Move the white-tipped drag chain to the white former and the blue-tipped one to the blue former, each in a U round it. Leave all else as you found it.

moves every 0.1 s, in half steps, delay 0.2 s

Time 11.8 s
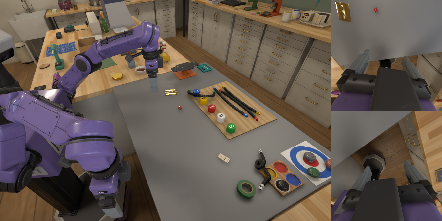C542 R463616299500600500506500400094e389570338 L480609414500600500506500400094e406587434

hold
R500496500 L500496500e500496500
R500486500e500486500 L500486500e500486500
R500470500e500470500 L500470500e500470500
R500454500e500456500 L500454500e502458499
R500438500e499446496 L500438500e507458496
R500432500e499442496 L500430500e513460494
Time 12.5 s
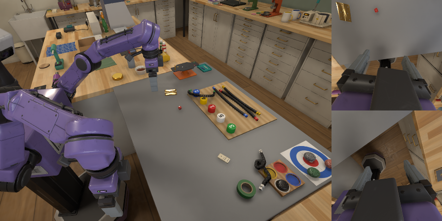C542 R463614299500600500506500400094e389568338 L480608414500600500506500400094e406586434

R500434500e499440496 L500434500e509454495
R500438500e500442500 L500440500e504448499
R500442500e500442500 L500444500e500444500
R498440501e500442500 L500440500e504448499
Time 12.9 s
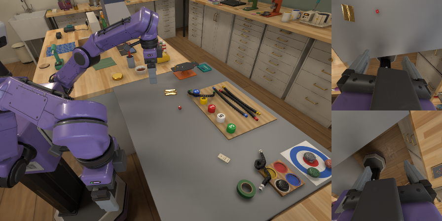C542 R463603298500600500506500400094e389557338 L480596414500600500506500400094e407577434

R498442501e500442500 L500442500e502444499
R500442500e500442500 L500442500e502444499
R500444500e500442500 L500444500e500442500
R500446500e500444500 L500444500e498440501
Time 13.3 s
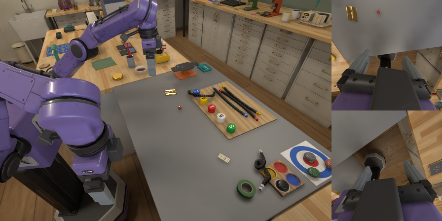C542 R463594299500600500506500400094e389548338 L480587414500600500506500400094e407568434

R500446500e500444500 L500444500e498440501
R500452500e501444504 L500452500e491432505
R500464500e502452506 L500464500e489434505
R500480500
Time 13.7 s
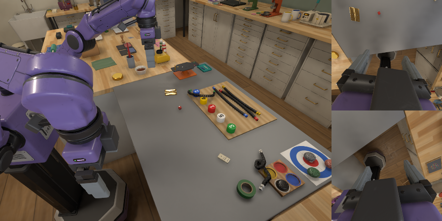C542 R463585298500600500506500400094e389539338 L480578414500600500506500400094e407558434

hold
hold
hold
R500498500
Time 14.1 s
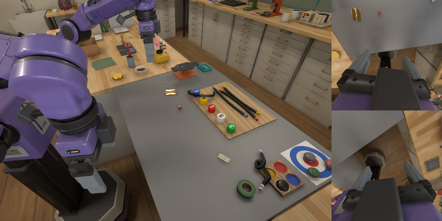C542 R463582299500600500506500400094e389535338 L480575414500600500506500400094e406553434

hold
hold
L500498500 B503500500
B512500501
B523500503
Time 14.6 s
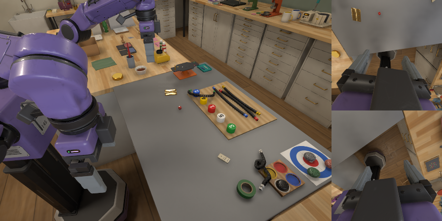C542 R463581299500600500506500400094e389535338 L480575414500600500506500400094e406553434

B533500504
B543500505
L507504502 B552500506
B559501508
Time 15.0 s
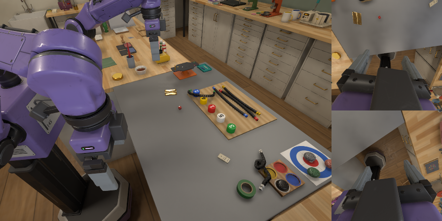C542 R471581300501600500507500400094e398535339 L488574416501600500507500400094e414553435

B564501509
B568501507
B571500506
B571500508
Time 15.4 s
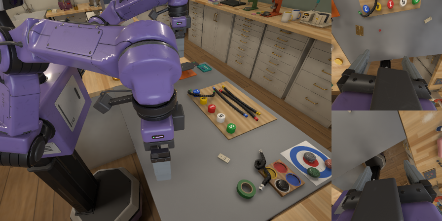C542 R497581304500600500509500400094e422535342 L511575421500600500509500400094e436553439

B569501509
B566501509
B561500506
B554500505
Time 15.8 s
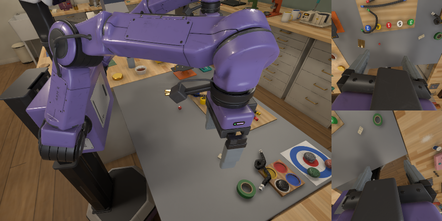C542 R532582311500600500512500401094e460535347 L543575428500600500512500401094e470553444

B546500506
B537500505
B527500503
B516500502
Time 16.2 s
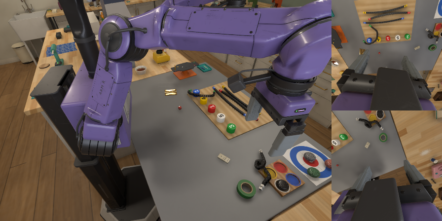C542 R555582316500600500513500401094e480535351 L564575432500600500513500401094e489553447

hold
hold
hold
hold
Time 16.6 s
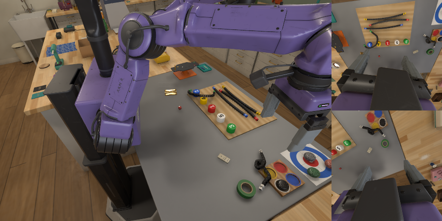C542 R561582317500600500513500401094e484535351 L570575434500600500513500401094e493553448

hold
hold
hold
hold
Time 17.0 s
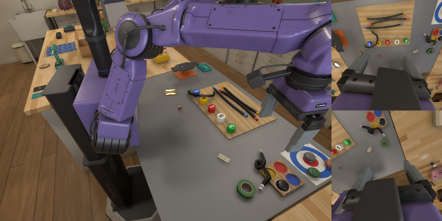C542 R560581317500600500513500401094e484535351 L569575434500600500513500401094e493553448

L487524504500508500460
L476550512500514500460
L466574517500522500466
L457592522500528500500
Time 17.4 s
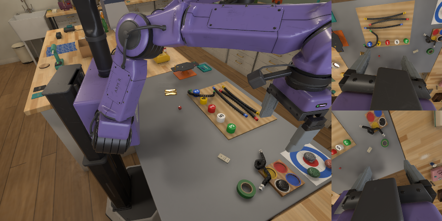C542 R560581317500600500513500401094e484535351 L569575434500600500513500401074e492552448

L448606527500534500500
L444618528500536500500
L442624529500538500500
L439626527500538500500
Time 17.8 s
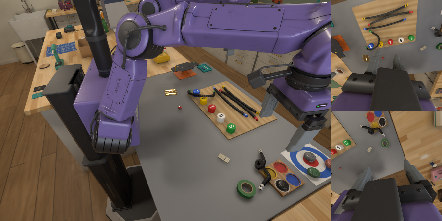C542 R560581317500600500513500401094e484535351 L563589437500600500499500400040e481541453

L439626527500538500500
L439626527500538500500
L439628527500538500500
L440626529500538500500
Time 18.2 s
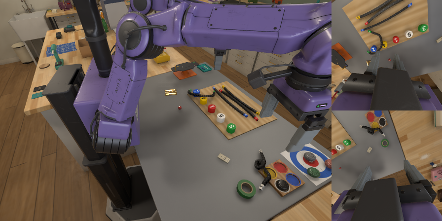C542 R560581317500600500513500401094e484535351 L553611442500600500476500403040e473536460

L439626527500538500500
L439626527500538500500e509512541
L443622526500538500500
L456590520500528500500
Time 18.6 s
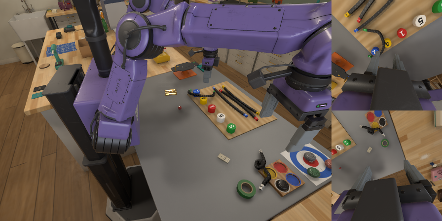C542 R560581317500600500513500401094e484535351 L545629446500600500459500409040e472536464

L474552510
hold
L496506499500502500500
hold
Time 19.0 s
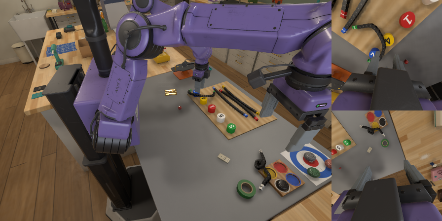C542 R560581317500600500513500401094e484535351 L537645450500600500444500417040e474538469

hold
L503530503
L505558503
L505572503
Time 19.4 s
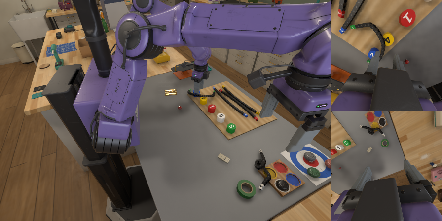C542 R560581317500600500513500401094e484535351 L537645450500600500444500417040e474538469

L504566501
L501548497
L497532497499502498500
L487518493499504498500
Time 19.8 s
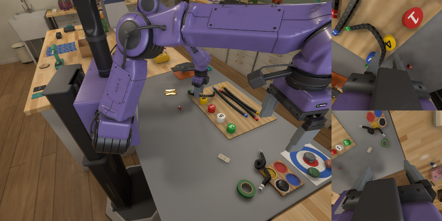C542 R560581317500600500513500401094e484535351 L538656450500600500444500417040e481542468

L480508490500508500500
L474502485500510500500
L474500483500512500500
L471500482500514500500
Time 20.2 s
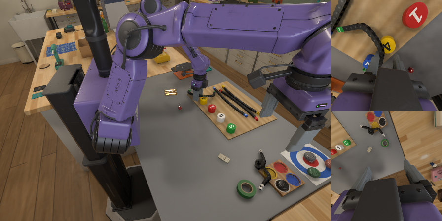C542 R560581317500600500513500401094e484535351 L536659449500600500441500419040e481542468

L474500483500512500500
L480500490500510500500
L490500495
hold
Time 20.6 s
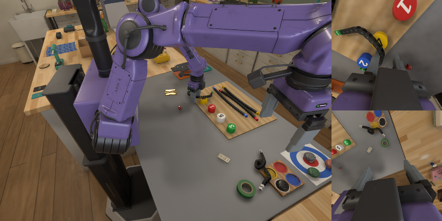C542 R560581317500600500513500401094e484535351 L532659446500600500437500423040e480541467

hold
hold
L492502515500514500500
L485504532500528500500
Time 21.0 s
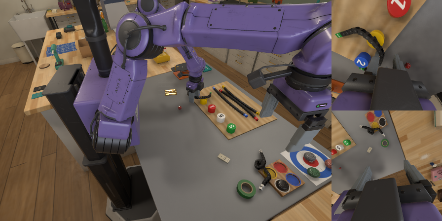C542 R560581317500600500513500401094e484535351 L531659446500600500435500424040e479541467

L475508548500540500500
L471510553500542500500
L472510536500530500500
L478508515500514500500
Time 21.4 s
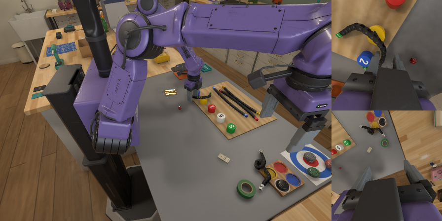C542 R560581317500600500513500401094e484535351 L528660452500600500423500437040e477541473

L486504494500498500500
L488502483501490502500
L492500480501486502500
L492500482500486500500
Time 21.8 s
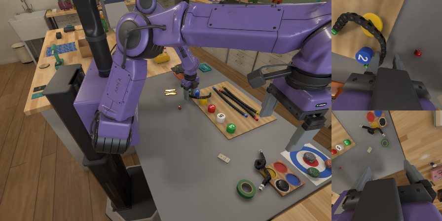C542 R560581317500600500513500401094e484535351 L525661453500600500420500441040e476541475

L496498489500490500500
hold
L499500498
hold
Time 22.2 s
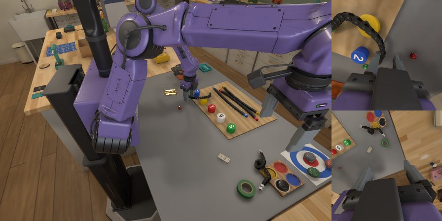C542 R560581317500600500513500401094e484535351 L524661451500600500424500435040e476540472

hold
hold
hold
L503468501
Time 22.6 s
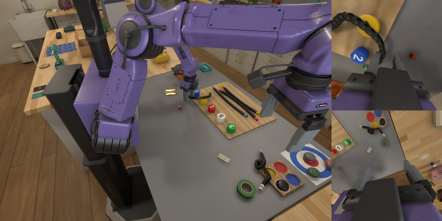C542 R560581317500600500513500401094e484535351 L524661451500600500424500435040e476540472

L509438503500500500488
L538426501500504500500
L568434496500510500500
L601456489500516500500
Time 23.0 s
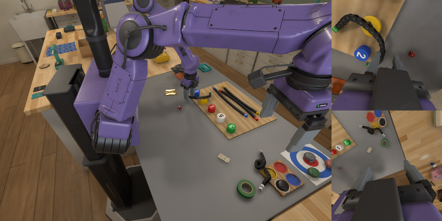C542 R560581317500600500513500401094e484535351 L525656451500600500424500435028e474539472

L625472484500520500500
L637482482500522500500
L643488480500524500500
L641500481500524500500
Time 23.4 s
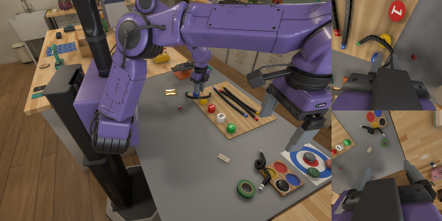C542 R560581317500600500513500401094e484535351 L543648449500600500418500443028e480543473

L641514481499524498500
L641526481499524498500
L635532483499522498500
L598526486499516498500
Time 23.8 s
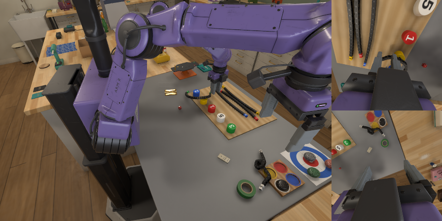C542 R560581317500600500513500401094e484535351 L565649446499600500411499454028e494556469

L556516493
hold
hold
hold
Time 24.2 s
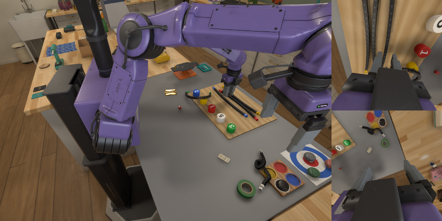C542 R560582317500600500513500401094e484535351 L577652444499600500408499460028e502567465

hold
L505526494
L507548489501498497500
L505560490
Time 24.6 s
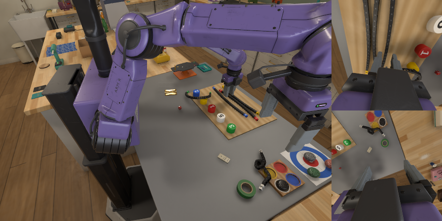C542 R560581317500600500513500401094e484535351 L578652444500600500408500460028e502567465

L504556492
L501544497
L500534500
L500522500e504514507
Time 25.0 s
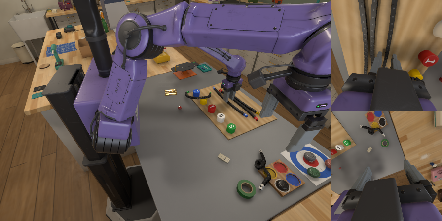C542 R560581317500600500513500401094e484535351 L578661442500600500408501460028e504571463

hold
hold
L500502500
hold
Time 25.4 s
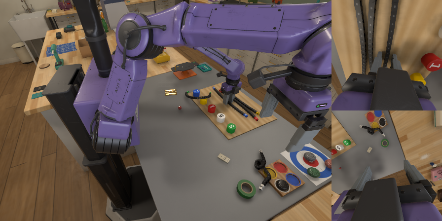C542 R560581317500600500513500401094e484535351 L578664443501600500408501460028e505573464

L500500500500500500472
hold
hold
hold
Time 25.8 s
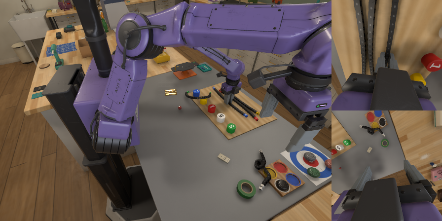C542 R560581317500600500513500401094e484535351 L578664443501600500408501460011e505573464

L500500500
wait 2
L500470500
L498440501499500503500
L498410501
L498396501
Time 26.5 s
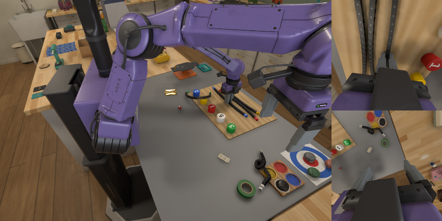C542 R560581317500600500513500401094e484535351 L578662443501600500408501460011e505573464

L500384500
L501378502
L495378506500498500500
L489386512500494500500
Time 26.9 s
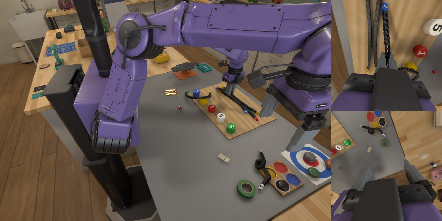C542 R560581317500600500513500401094e484535351 L578643443500600500409500460011e501564465

L481400525502488499500
L470416539502480499500
L457438556504472499500
L446456569504464499500
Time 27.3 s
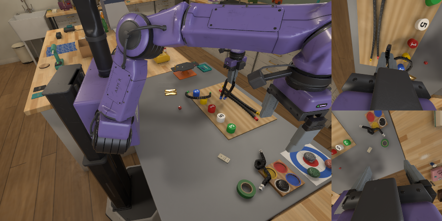C542 R560581317500600500513500401094e484535351 L576627446501600500411501455011e495557466

L436472583506458498500
L429484589506452498500
L427494594506450498500e430454543
L426502597506448498500
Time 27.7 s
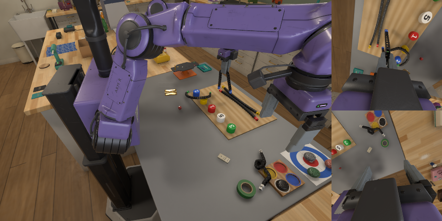C542 R560581317500600500513500401094e484535351 L568621456502600503420503440011e488549470

L424512597505448496500
L426520597505450496500
L431526587505454496500
L440528575503460497500
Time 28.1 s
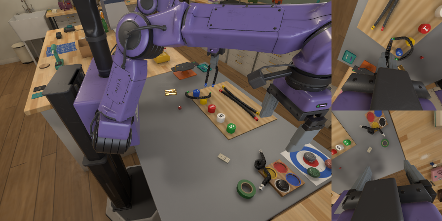C542 R560581317500600500513500401094e484535351 L557621471503600506440507420011e477542477

L453526559503468497500
L466522544503476497500
L479514527
hold
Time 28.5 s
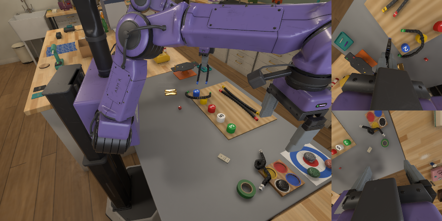C542 R560581317500600500513500401094e484535351 L547626484504600509460509409011e468538481

hold
L498500501
hold
hold
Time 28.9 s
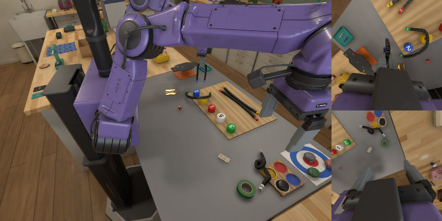C542 R560581317500600500513500401094e484535351 L546627485504599510463510408011e467538481

hold
hold
hold
hold
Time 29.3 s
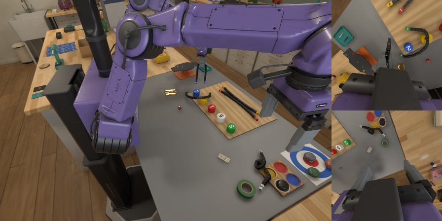C542 R560581317500600500513500401094e484535351 L546627485504599510463510408011e467538481

hold
hold
L500528500500498500500
L498552494
L489556470498498501500
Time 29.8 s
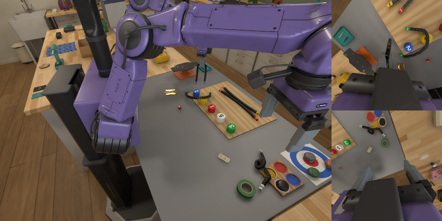C542 R560581317500600500513500401094e484535351 L546627485504599510463510408011e467538481

L480540441496500501500
L470526419e496490480
L466524410496500501500e497488476
L464534413494500502500e503492476
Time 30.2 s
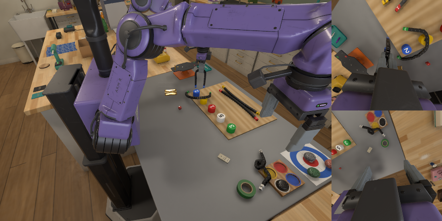C542 R560581317500600500513500401094e484535351 L544635480503600509464509407011e469539479

L465544417e510496472
L469554422494500502500
L471562427494500502500
L475574434494500502500
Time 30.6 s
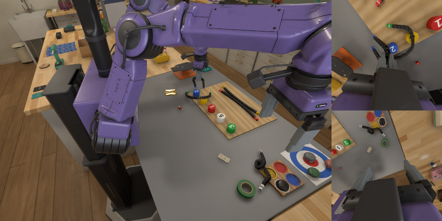C542 R560581317500600500513500401094e484535351 L538641465503600506464507407011e470537474

L478580442494500502500
L483564459
L491538478
L496514493498500501500
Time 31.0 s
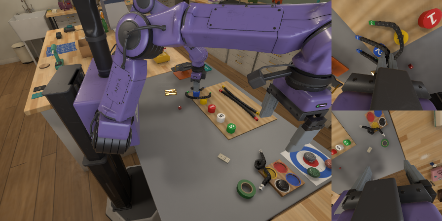C542 R560581317500600500513500401094e484535351 L535652456501600504464504407011e474538470

hold
hold
L500500500
L502508499
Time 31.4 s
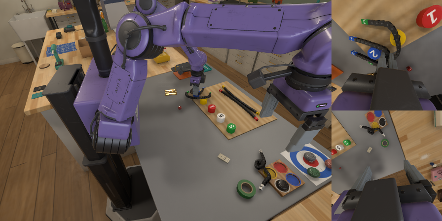C542 R560581317500600500513500401094e484535351 L534655455501600503464503407011e477540469

L501524502
L501536502
L498544501
L499540498
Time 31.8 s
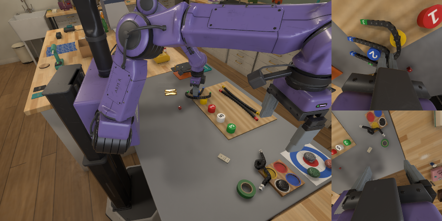C542 R560581317500600500513500401094e484535351 L534657455501600503464503407011e478540469

L499532496
L499520496500502500510
L499510498500500500507
hold
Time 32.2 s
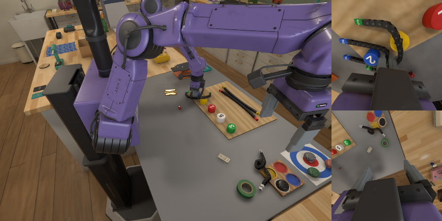C542 R560581317500600500513500401094e484535351 L534663454501600503463503407015e482543468

hold
L500500500
hold
hold
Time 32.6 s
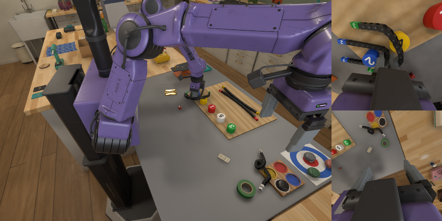C542 R560581317500600500513500401094e484535351 L534664454501600503464503407017e482543468

hold
L500474500
L498448501501502497500
L498434501
L499436503499498498500
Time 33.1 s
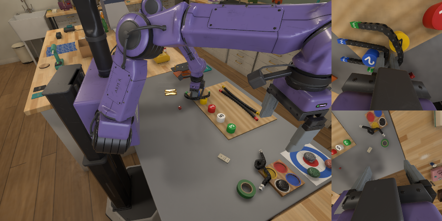C542 R560581317500600500513500401094e484535351 L534663454501600503464503407018e482543468

L508450512500476500500
L519464526498450501500
L526476536498430501500
L529484539497422499511
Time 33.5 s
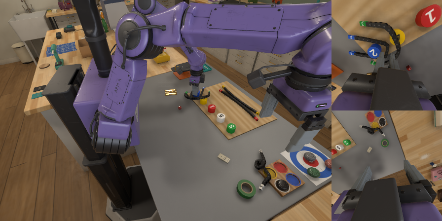C542 R560581317500600500513500401094e484535351 L534652455502600503468504405018e475538468

L530490541497420499500
L530498541497418499500
L530504541497418499500
L530510543497418499500
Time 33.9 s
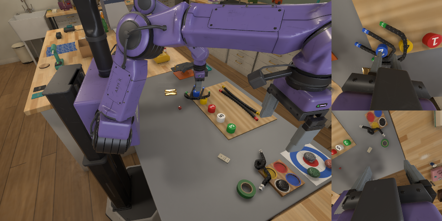C542 R560581317500600500513500401094e484535351 L538650460501600503504502400029e475538466

L530512543497418499500e527516492
L528514542497418499500e527518492
L528514542499420498500e529520491
L528514542499420498500
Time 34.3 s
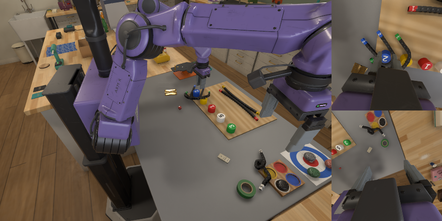C542 R560581317500600500513500401094e484535351 L543651467500600501547501412029e479540463

L530514541500420500500
L529512539498422501500
L522510529498444501500
hold
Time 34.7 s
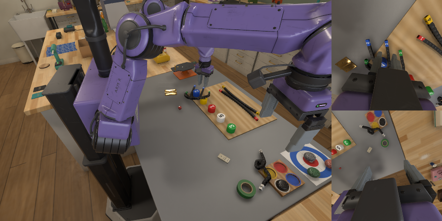C542 R560581317500600500513500401094e484535351 L547653473500600501581500441029e484544462

hold
hold
hold
hold
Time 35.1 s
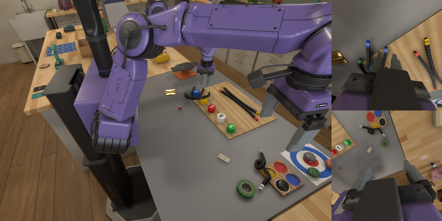C542 R560581317500600500513500401094e484535351 L550654477500600500593500463029e487546461

L500526508500498500500
L500548515
L498558515
L501550510
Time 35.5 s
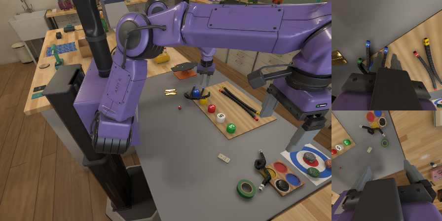C542 R560581317500600500513500401094e484535351 L550656477500600500593500463029e488547462

L501532504
L500518500
L500506500
hold
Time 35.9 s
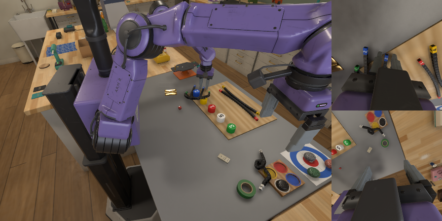C542 R560581317500600500513500401094e484535351 L550663479500600500593500463029e491550463

hold
L500500500500500500472
L500500500
hold
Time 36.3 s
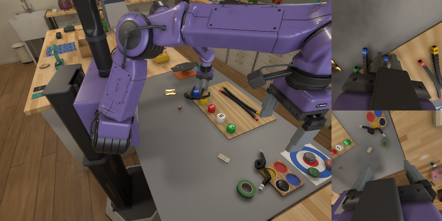C542 R560581317500600500513500401094e484535351 L550664479500600500593500463027e491551463

hold
L501500502
L505500511
L511502522
L513502529
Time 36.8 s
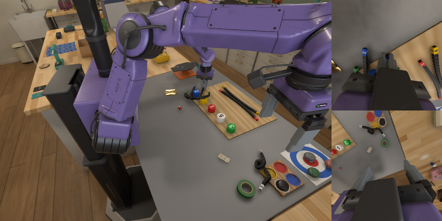C542 R560581317500600500513500401094e484535351 L550664479500600500593500463010e491551463

L514502531
L512502526
L509502516502500499516
hold
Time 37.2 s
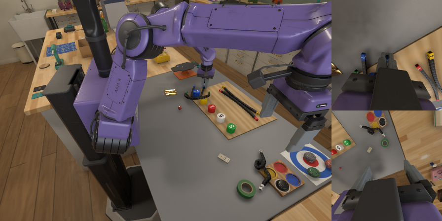C542 R560581317500600500513500401094e484535351 L552664483500600500593500463010e492552465

L503500503
hold
hold
hold
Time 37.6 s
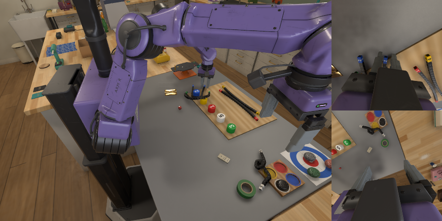C542 R560581317500600500513500401094e484535351 L553664485500600500593500463026e493553466

L499462496498500501500
L495426489
L482408470498506501500
L465418450500514500500
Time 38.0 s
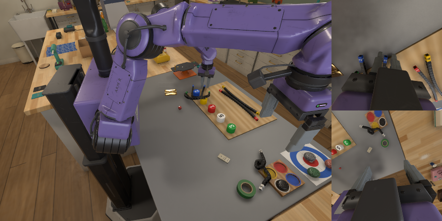C542 R560581317500600500513500401094e484535351 L553660485500600500593500464026e491551466

L443444424500526500500
L425468402501534502500
L413486389501540502500
L407494383501544502500
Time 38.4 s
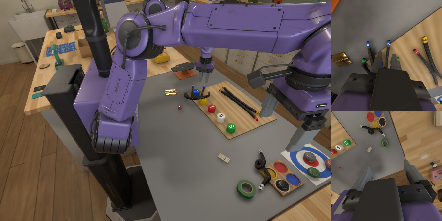C542 R560581317500600500513500401094e484535351 L547650477501600500590499456026e484544462

L404500381500544500500
L407506384498540501500
L416528399499532503500
L428550418499522503500
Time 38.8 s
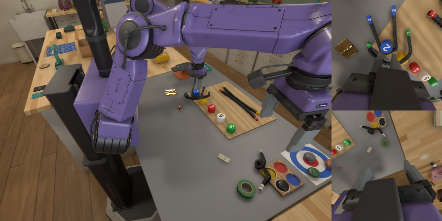C542 R560581317500600500513500401094e484535351 L531649456501600500576500435026e471535453

L452564446
L474566470
L493552490
L506536500
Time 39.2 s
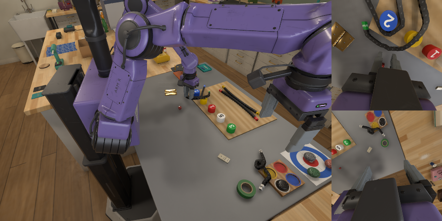C542 R560581317500600500513500401094e484535351 L522656446500600500569500428026e470534449

L519518509
L527506512
L532500515
L534498516
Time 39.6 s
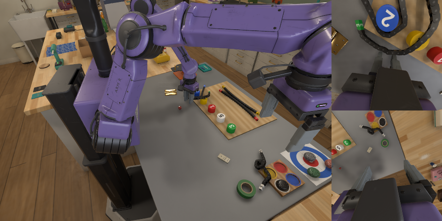C542 R560581317500600500513500401094e484535351 L524661446500600500569500428026e476538449

L527498512
hold
hold
hold
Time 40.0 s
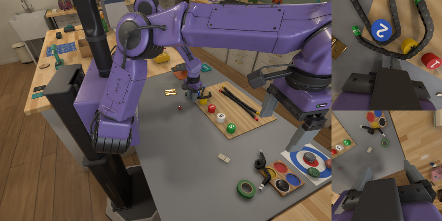C542 R560581317500600500513500401094e484535351 L529661448500600500569500428026e478539450

hold
hold
hold
R514530517498486501460 L493472498500502500500
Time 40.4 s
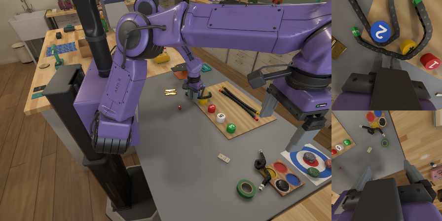C542 R560581317500600500513500401094e484535351 L529661448500600500569500428026e478539450

R527562531494470502460 L486442496
R537588545493458504460e523516514 L478416503499506498500
R540594548491456505472e521510500 L471410513500510500500
R535582546492460502500e519508494 L468422525500512500500
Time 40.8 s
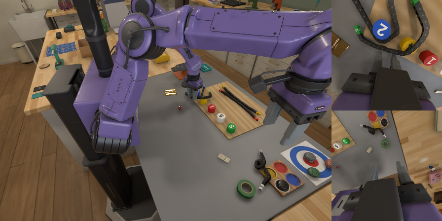C542 R562587320499600499522499402052e485536352 L528656448500600500569500427026e475537450

R528568537494466502500e516508497 L467436529500512500500
R525556532494472502500e516508497 L466448532501514502500e440478544
R522552529494474502500e517508493 L464452532501514502500e445492618
R522550529494476502500 L466452532499516503500e445518700
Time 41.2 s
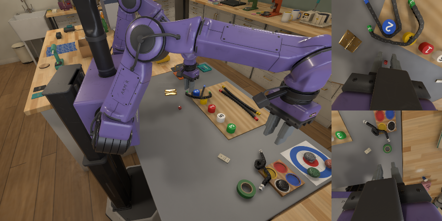C542 R568600326498600494542496409026e488538352 L523644451501600500564499423026e463531453

R522552529497476503500 L467452535500516500500e446554743
R522552531497474503500e523512495 L471450541502514499500e449586738
R525556532495472504500e526514490 L470446545501516497500e447618718
R530570535495466504500e532522496 L464434551501518497500e443652700
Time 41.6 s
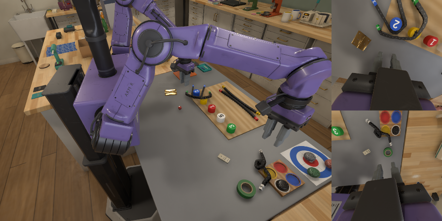C542 R571608331497600491554494416026e491540352 L517636456499600499557500418026e454532477

R535582539493462504500 L455422558502522499500e442674675
R540592546494456506500e549540503 L446414567502524499500e446680641
R541594552492454509500e554546500 L448420569502524499500e455658598
R542598554492452509500 L464444551e471604555
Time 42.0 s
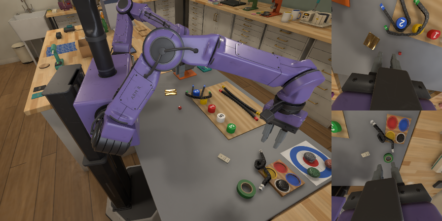C542 R577621337496599487571494430026e498545352 L509624465500600499546499411026e443560516

R541598552492454509500 Le489554524
R543600549494454508500 L494490508503504501500
R543600551495454510500 L499498503
R543600551493452511500
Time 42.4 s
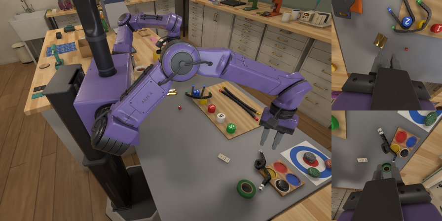C542 R583634344495598482585495448026e505551352 L505617471501600499540499408026e439573523

R538590549493456511500 L499500503
R525564534496470508500
hold
R504512507500494500500
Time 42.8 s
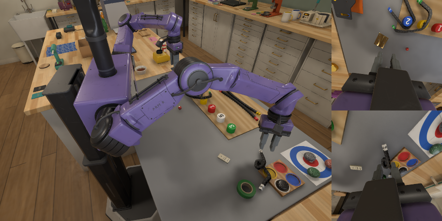C542 R590650353493597477596500472026e516567355 L505617472501600500539499408026e439574523

R501502502
hold
hold
R501516496
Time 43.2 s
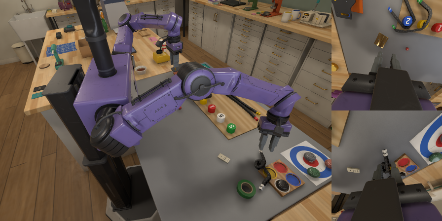C542 R590652354494597477597500475026e516569355 L505617471501600500539500408026e439574523

R499536490
R498552488500502500500
R499554490
R501546496
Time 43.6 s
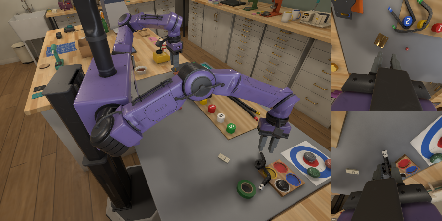C542 R590655353494597477597500475026e517569355 L505617471500600500539500408026e439574523

R499536498
R500524500
R500514500
R500508500
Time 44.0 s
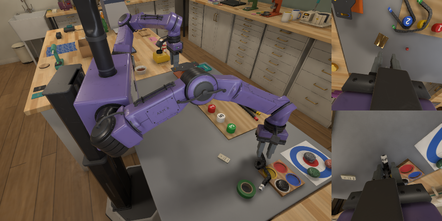C542 R590662352494597477597500474026e518573355 L505617471500600500539500408026e439574523

hold
hold
R500500500500500500474
hold
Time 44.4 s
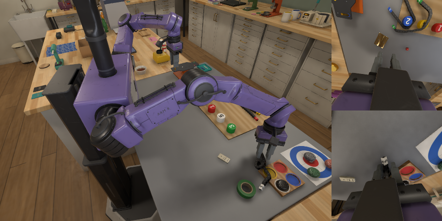C542 R590663352494597477597500474026e519574355 L505617471500600500539500408026e439574523

hold
hold
hold
hold
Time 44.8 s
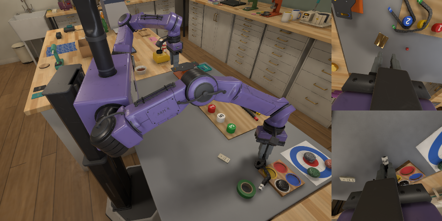C542 R590663352494597477597500474010e519574355 L505617471500600500539500408026e439574523

R482500503504486499500
R467500508508474500500
R452498513512464498500
R447498519515462500500
R451498526515466500500
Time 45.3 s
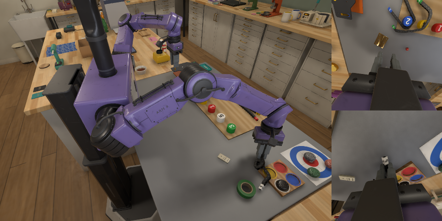C542 R588664353496598479598500482010e517571355 L505617471500600500539500408026e439574523

R461498535513472500500
R471500549510482499500
R477500562510490499500
R482500569508496500500e492494509
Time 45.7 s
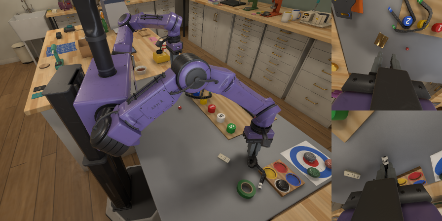C542 R580663358500599486600500501010e512561355 L505617471500600500539500408026e439574523

R486498569508498500500
R491498551
hold
R497500511503500501500
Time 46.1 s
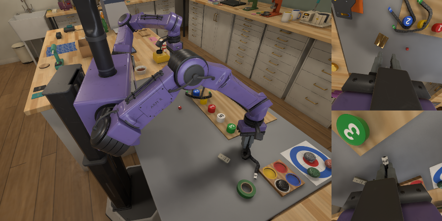C542 R578663367501599490600500503010e511560356 L505617472500600500539500408026e439574523

R499500504
hold
hold
R505498496502524499500
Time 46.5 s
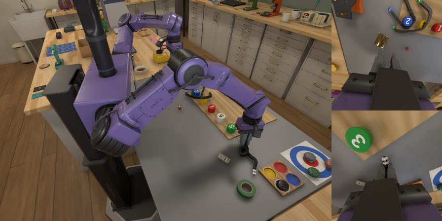C542 R577663370500600491600500503010e511560357 L505617471500600500539500408026e439574523

R510496491506548498500
R512494486508566500500
R514494483510574499500
R511496482510576497500
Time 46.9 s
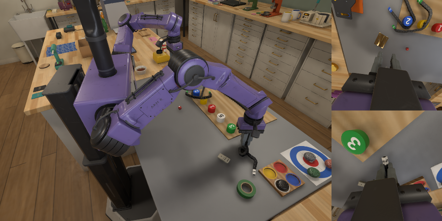C542 R578663369500600493599499489010e511561357 L505617472500600500539500408026e439574523

R510498480509576495500
R508500479505576496500
R505500477504576499500
R503500476502576499500
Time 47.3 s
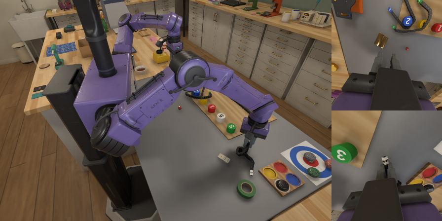C542 R580662366500600498586500450010e511561355 L505617471500600500539500408026e439574523

R501500477502576499500e499496496
R499500475500576500500e497494497
R496498474500578500500
R494498473500578500500e497492497
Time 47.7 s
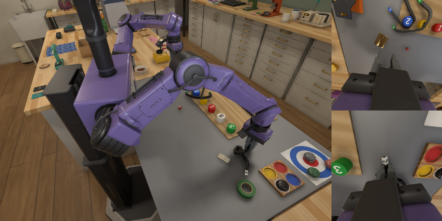C542 R580662362500600500554500416010e511560355 L505617471500600500539500408026e439574523

R491500471500576500500e496490493
R487500473500576500500e494490495
R485500473500576500500e492490500
R481500472500576500500e492486494
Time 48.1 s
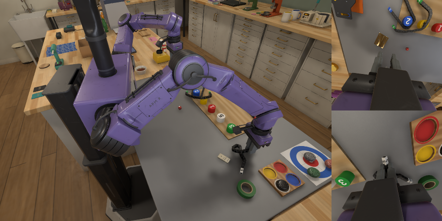C542 R579662358500600500515500401010e511559355 L505617471500600500539500408026e439574523

R481498472500576500500e490484495
R477500474500578500500e489484497
R474500477498578501500e488482495
R471500480498578501500
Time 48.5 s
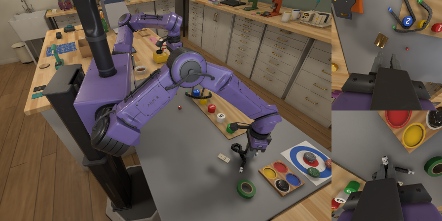C542 R577662354500600500478500402010e509557354 L505617471500600500539500408026e439574523

R469500480500576500500e486480494
R465500482500576500500e484480497
R466500485500572500500
R474500489500554500500
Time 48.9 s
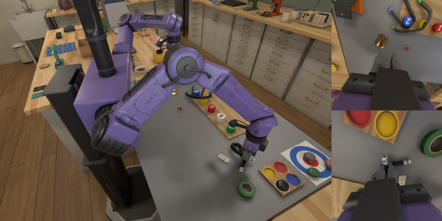C542 R572662351500600500440500420010e507554354 L505617471500600500539500408026e439573523

hold
hold
hold
hold
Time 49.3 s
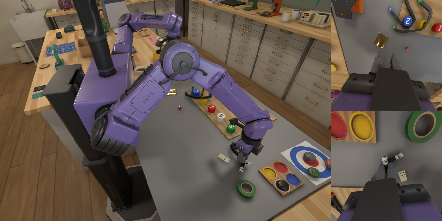C542 R568662349500600500420500441010e505552354 L505617471500600500539500408026e439574523

hold
R500502500
R500504500500500500510
R500504500500500500509
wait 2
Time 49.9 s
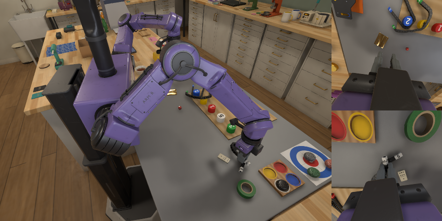C542 R568662349500600500419500441021e505552355 L505617471500600500539500408026e439574523

hold
hold
R499476504500492500507
R499454511498482501500e481476487
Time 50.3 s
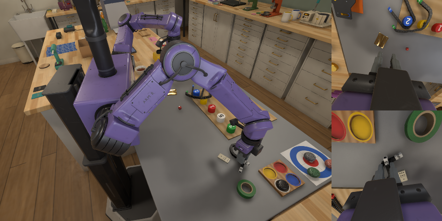C542 R568663349500600500419500441019e505552354 L505617471500600500539500408026e439574523

R498454521498462501500e482472476
R496468533500444500500e490480476
R496486541501430502500
R497496545501424502500
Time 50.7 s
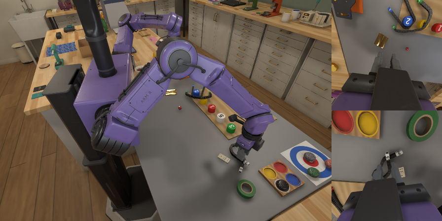C542 R568657351500600499427500432026e503549353 L505617471500600500539500408026e439574523

R498498547501422502500
R496500547500422500500
R496498547500422500500
R498498547500424500500
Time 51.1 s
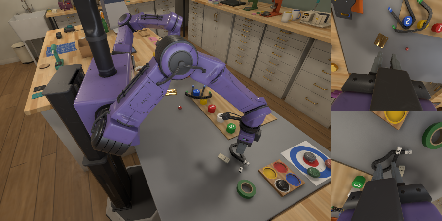C542 R567656358499600499460499408026e503548351 L505617471500600500539500408026e439574523

R498498547500424500500
R497500545503426501500
R498500532503446501500
hold
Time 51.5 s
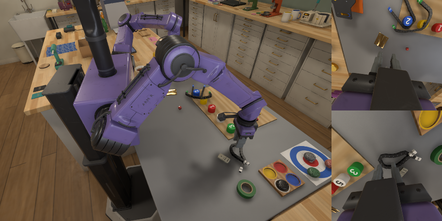C542 R567656366500600499501499400026e504549350 L505617471500600500539500408026e439574523

R500500506500488500500
hold
hold
hold
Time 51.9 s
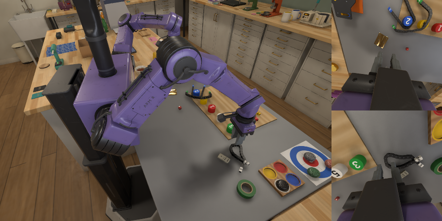C542 R567656369499600500520500402026e504549348 L505617471500600500539500408026e439574523

R498514501499496498496
R498528501501490497500
R496542501
R498546501
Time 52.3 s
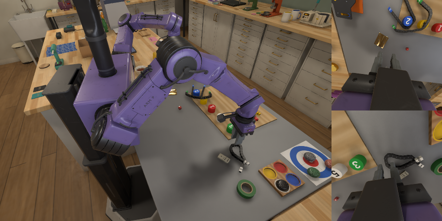C542 R567657369500600499521500402022e504549349 L505617471500600500539500408026e439574523

R500542500500498500500
R500532500
R500520500
R500512500
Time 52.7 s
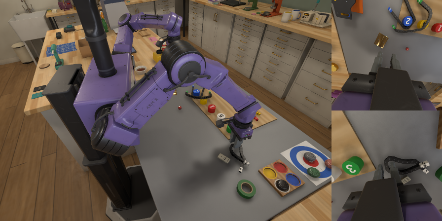C542 R567664369500600500525500403022e507552349 L505617471500600500539500408026e439574523

hold
hold
hold
R500500500500500500478
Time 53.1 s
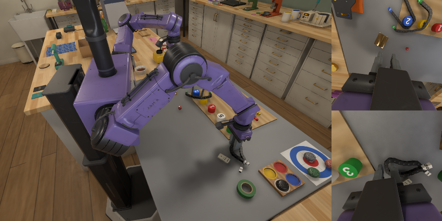C542 R567666369500600500525500403022e508553350 L505617471500600500539500408026e439574523

hold
hold
hold
hold
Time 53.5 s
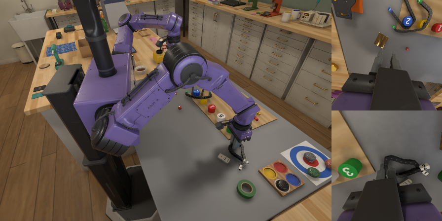C542 R567666369500600500525500403010e508554350 L505617471500600500539500408026e439574523

hold
R499470498
R500440494
R501412489
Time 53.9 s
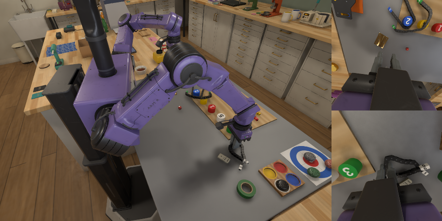C542 R567666369500600500525500403010e508554350 L505617471500600500539500408026e439574523

R501398483
R501390477501500502500
R503384470
R504382465
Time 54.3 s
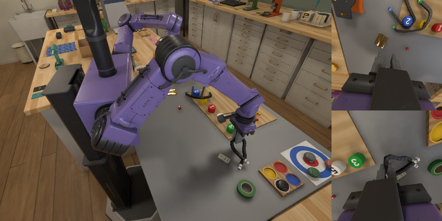C542 R567653367501600500525500403010e504548347 L505617471500600500539500408026e439574523

R505382463500502500500
R506392471500506500500
R507404483499512498500
R511422503501520497500
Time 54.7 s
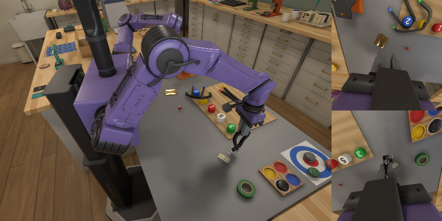C542 R567634362500600501524500403010e497541342 L505617471500600500539500408026e439574523

R515440522503528497500
R518458545505538494500
R521474560505544494500
R521484573505548494500
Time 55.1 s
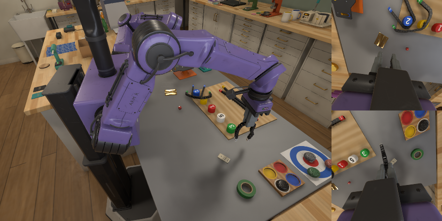C542 R570621363502600501510501401010e492538342 L505617471500600500539500408026e439574523

R523488579506550494500
R521490581506550494500
R521488581508550493500e506518544
R521490581508550493500e513520529
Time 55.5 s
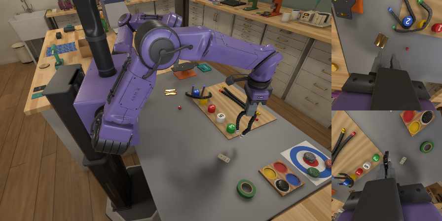C542 R573619373506600503487503401010e492539348 L505617471500600500539500408026e439573523

R523490581508550493500e518520517
R524490583510550493500e523522512
R523492581510550493500e522522516
R521494581511550495500e522526518
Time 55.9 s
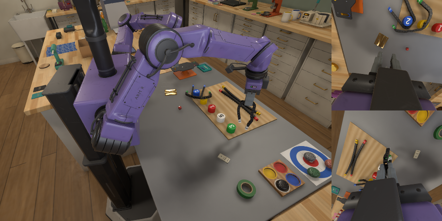C542 R576617386510599504461508408010e494542354 L505617471500600500539500408026e439574523

R521500581511550495500e526530521
R521508581511550495500e529534520
R524514583513550494500e532538521
R524522583513550496500e532544521
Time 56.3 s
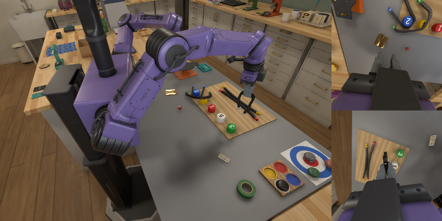C542 R580617401515599506435514425010e499548358 L505617471501600500539500408026e439574523

R523526581515550495500e532548523
R519528574513546496500e529548525
R516526564511540496500e524544522
R514520550510530497500e519538519
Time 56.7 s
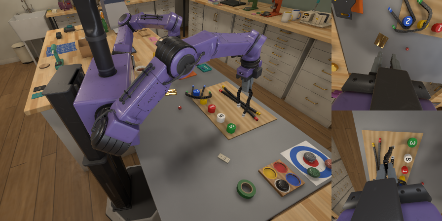C542 R584620413519598508418521447010e505555362 L505617471500600500539500408026e439574523

R509516537508522498500e515530514
R507510523506514498500
R504504511
hold
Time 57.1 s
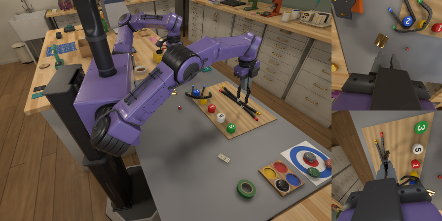C542 R586623420522597510411524460010e507561364 L505617471500600500539500408026e439574523

hold
hold
hold
hold
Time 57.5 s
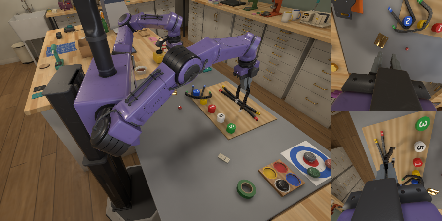C542 R586623421522597510411524461010e507561365 L505617471500600500539500408026e439574523

hold
hold
hold
hold
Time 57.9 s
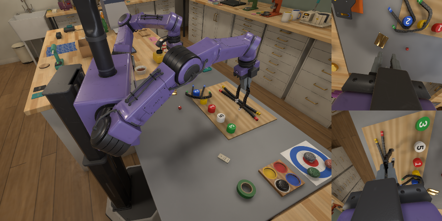C542 R586623421522597510411524461010e507561365 L505617471500600500539500408026e439574523

hold
R503528491e509504489
R501550483e513502481
R479554473498500501500e500478473
R452536469497500503500
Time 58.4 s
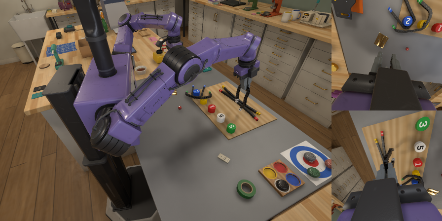C542 R586625420522597510411524461010e508562363 L505617472500600500539500408026e439574523

R430522463
R417520463497500505500
R417526463498500507500
R420534464496500508500
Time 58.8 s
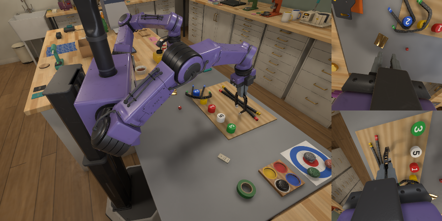C542 R581631416521597509411523461010e506556360 L505617471500600500539500408026e439574523

R424540465496500508500
R427546466496500508500
R429550468496500508500
R432556469498500507500e488486487
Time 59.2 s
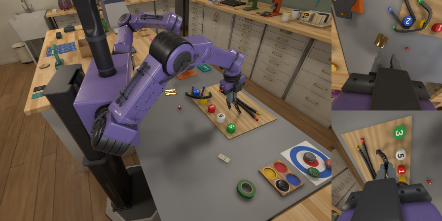C542 R567637410518598507410520461010e499547356 L505617471500600500539500408026e439574523

R439564471498500507500
R446570475498500507500
R463582482
R477590488
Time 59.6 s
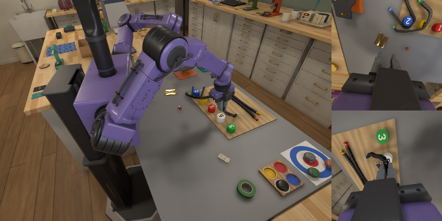C542 R556646405515599506409516461010e497545355 L505617471500600500539500408026e439574523

R490582495
R495564497
R497540499
R497522499500500500510
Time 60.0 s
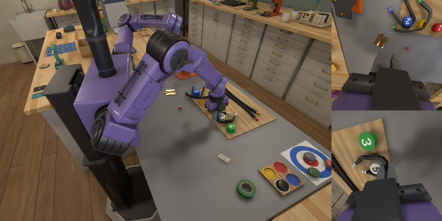C542 R552659403513599505409514461010e500549358 L505617472500600500539500408026e439574523

R497512499500500500507
hold
hold
hold
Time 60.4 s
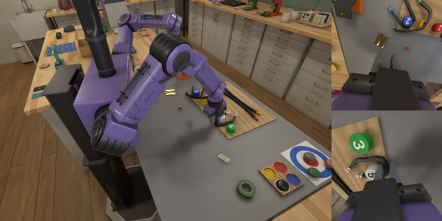C542 R552663403513599505409514461019e501550359 L504617471501600500539500408026e439574523

hold
hold
R496452501
R494414502499496498500e470456465
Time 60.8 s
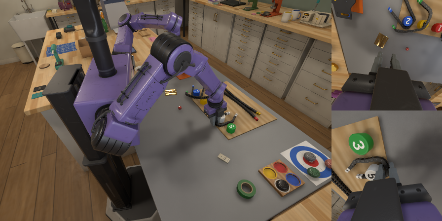C542 R552663403513599505409514461017e501550360 L505617471500600500539500408026e439574523

R503408510499474496500e479462460
R516434518494450495500e502486466
R527464525492432494500e523510478
R537482530489424493511e533522484
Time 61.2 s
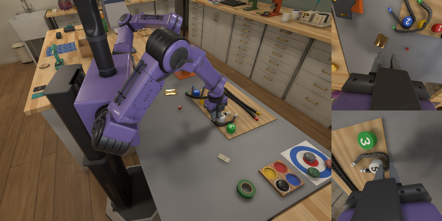C542 R552654404513599506411515458017e498546356 L505617472500600500539500408026e439574523

R537492532489422491500e536528487
R535498533491420490500e539534490
R535504531491420490500e540538494
R535510533489420491500e539542496
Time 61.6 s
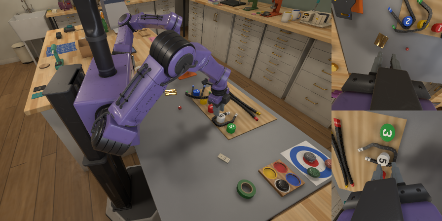C542 R557649409515599506438514423028e503549352 L505617472500600500539500408026e439574523

R537514532489420491500
R537514532489420491500
R535514533488420489500
R535514533488420489500
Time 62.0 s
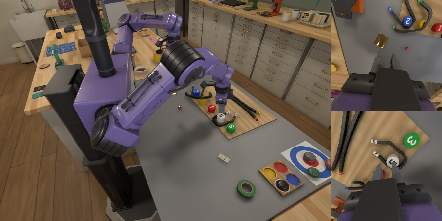C542 R562650413516598507472511405028e508554352 L505617471501600500539500408026e439574523

R535514533486420490500
R535514531488424489500
R526510521491444492500
R514506512
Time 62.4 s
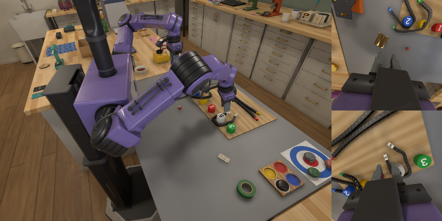C542 R568653419518598508522504403028e514564353 L505617471501600500539500408026e439574523

hold
hold
hold
hold
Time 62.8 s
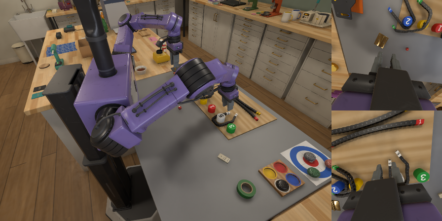C542 R571654421519598509540500408028e515566354 L505617471500600500539500408026e439574523

R509524495500516500500
R515544489498530501500e507526517
R515554489498530501500e508530518
R510546493
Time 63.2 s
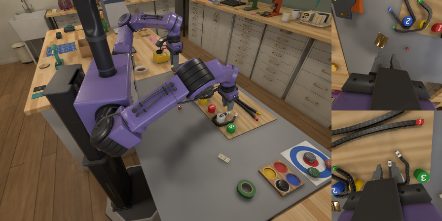C542 R572657420520598507534500406028e516568355 L505617471500600500539500408026e439574523

R503532497
hold
hold
R500502500
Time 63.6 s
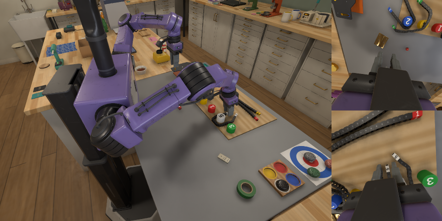C542 R573663419520598505526500404028e517571357 L505617471500600500539500408026e439574523

hold
R500502500500500500472
hold
hold
R500500500
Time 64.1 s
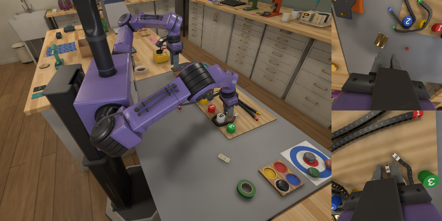C542 R573663419520598505526500404017e517571357 L505617471500600500539500408026e439574523

R505500503500496500500
R511502509500492500500
R517504515500488500500
R521504519500486500500
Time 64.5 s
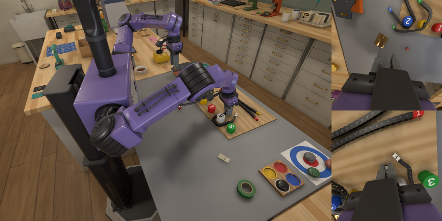C542 R574663420520598505528500404010e517572357 L505617471500600500539500408026e439574523

R524504522502486499500
R526506521502484499500
R523506520502486499500
R517508514500490500500
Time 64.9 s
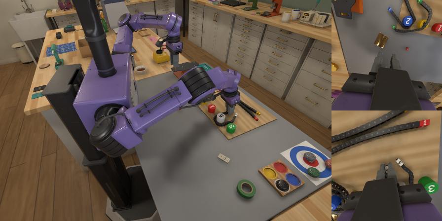C542 R576663422519598507534500406010e518575358 L505617471501600500539500408026e439574523

R511508509499494498516
R508508506
hold
hold
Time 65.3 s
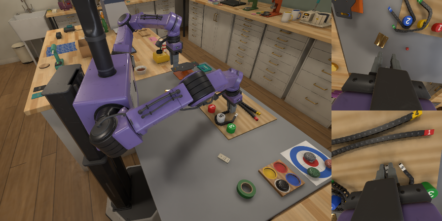C542 R579664424519598508540499408025e519579360 L504617471501600500539500408026e439574523

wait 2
R506508505502500499540
R508510506502500499540
R508510506502502499540
R502510508500500500528
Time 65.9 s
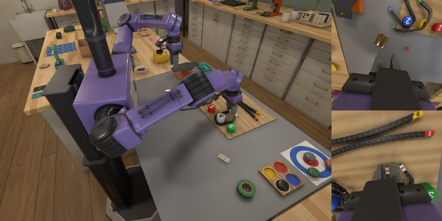C542 R579663424519598508540499408029e519580360 L504617471501600500539500408026e439574523

hold
R508510493500500500500
hold
hold
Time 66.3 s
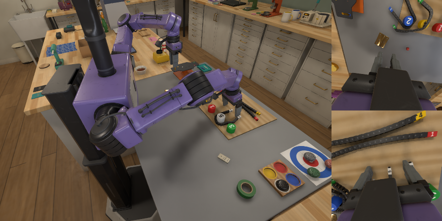C542 R579664426519598508540500408089e519580361 L504617472501600500539499408026e439574523

hold
hold
hold
hold
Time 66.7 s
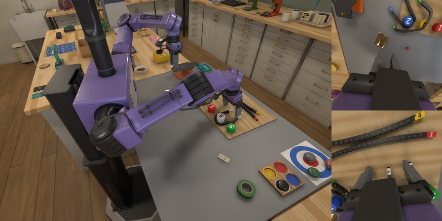C542 R579664425519598508540500408088e519580361 L504617472501600500539499408026e439574523

hold
R501478497
R496446495
R484416488
R466402479501500502500
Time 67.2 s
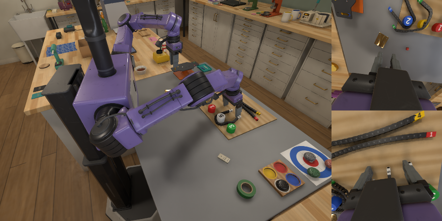C542 R579663425519598508540500408088e518579360 L505617472500600500539500408026e439574523

R446406460497500505500e480414443
R430414444496500508500e476412430
R420422431495500510500
R415424422495500512500
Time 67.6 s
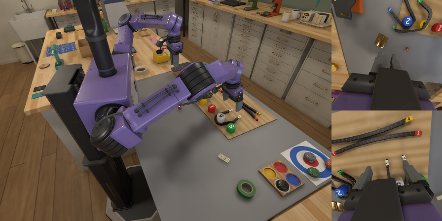C542 R575650422519598508540500408088e516569356 L505617471500600500539500408026e439574523

R410424419493500513500
R407426418493500513500
R406428421493500513500
R413432423493500513500e451446417
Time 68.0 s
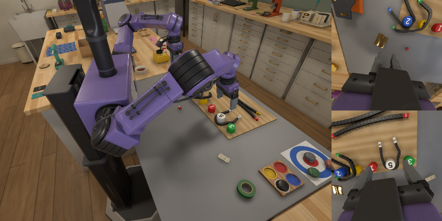C542 R563638411514599506540500408088e511555343 L505617471500600500539500408026e439574523

R436450443
R462472466498500507500
hold
hold
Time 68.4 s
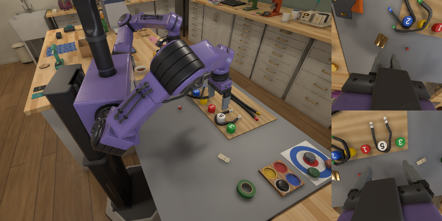C542 R549627400509600504540500408088e503545330 L505617471500600500539499408026e439574523

hold
hold
hold
hold
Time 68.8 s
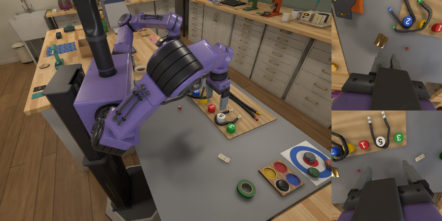C542 R547626398507600504540500408088e502544328 L505617472500600500539500408026e439574523

hold
hold
hold
hold
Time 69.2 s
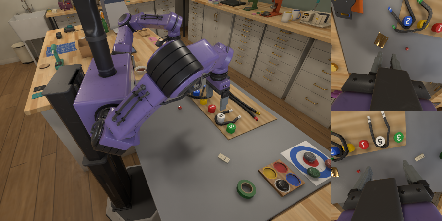C542 R547626398507600503540500408088e502545328 L505617471500600500539500408026e439574523

hold
hold
hold
hold
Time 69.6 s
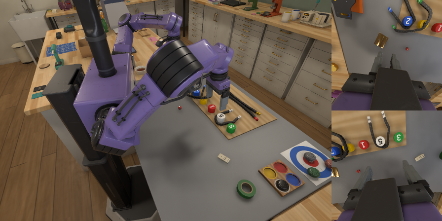C542 R547626398507600503540500408088e502545328 L505617471500600500539500408026e439574523

hold
hold
hold
hold
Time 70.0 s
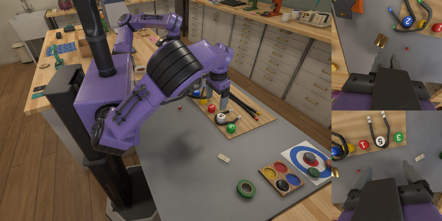C542 R547626398507600503540500408088e502545328 L505617471500600500539500408026e439574523

done
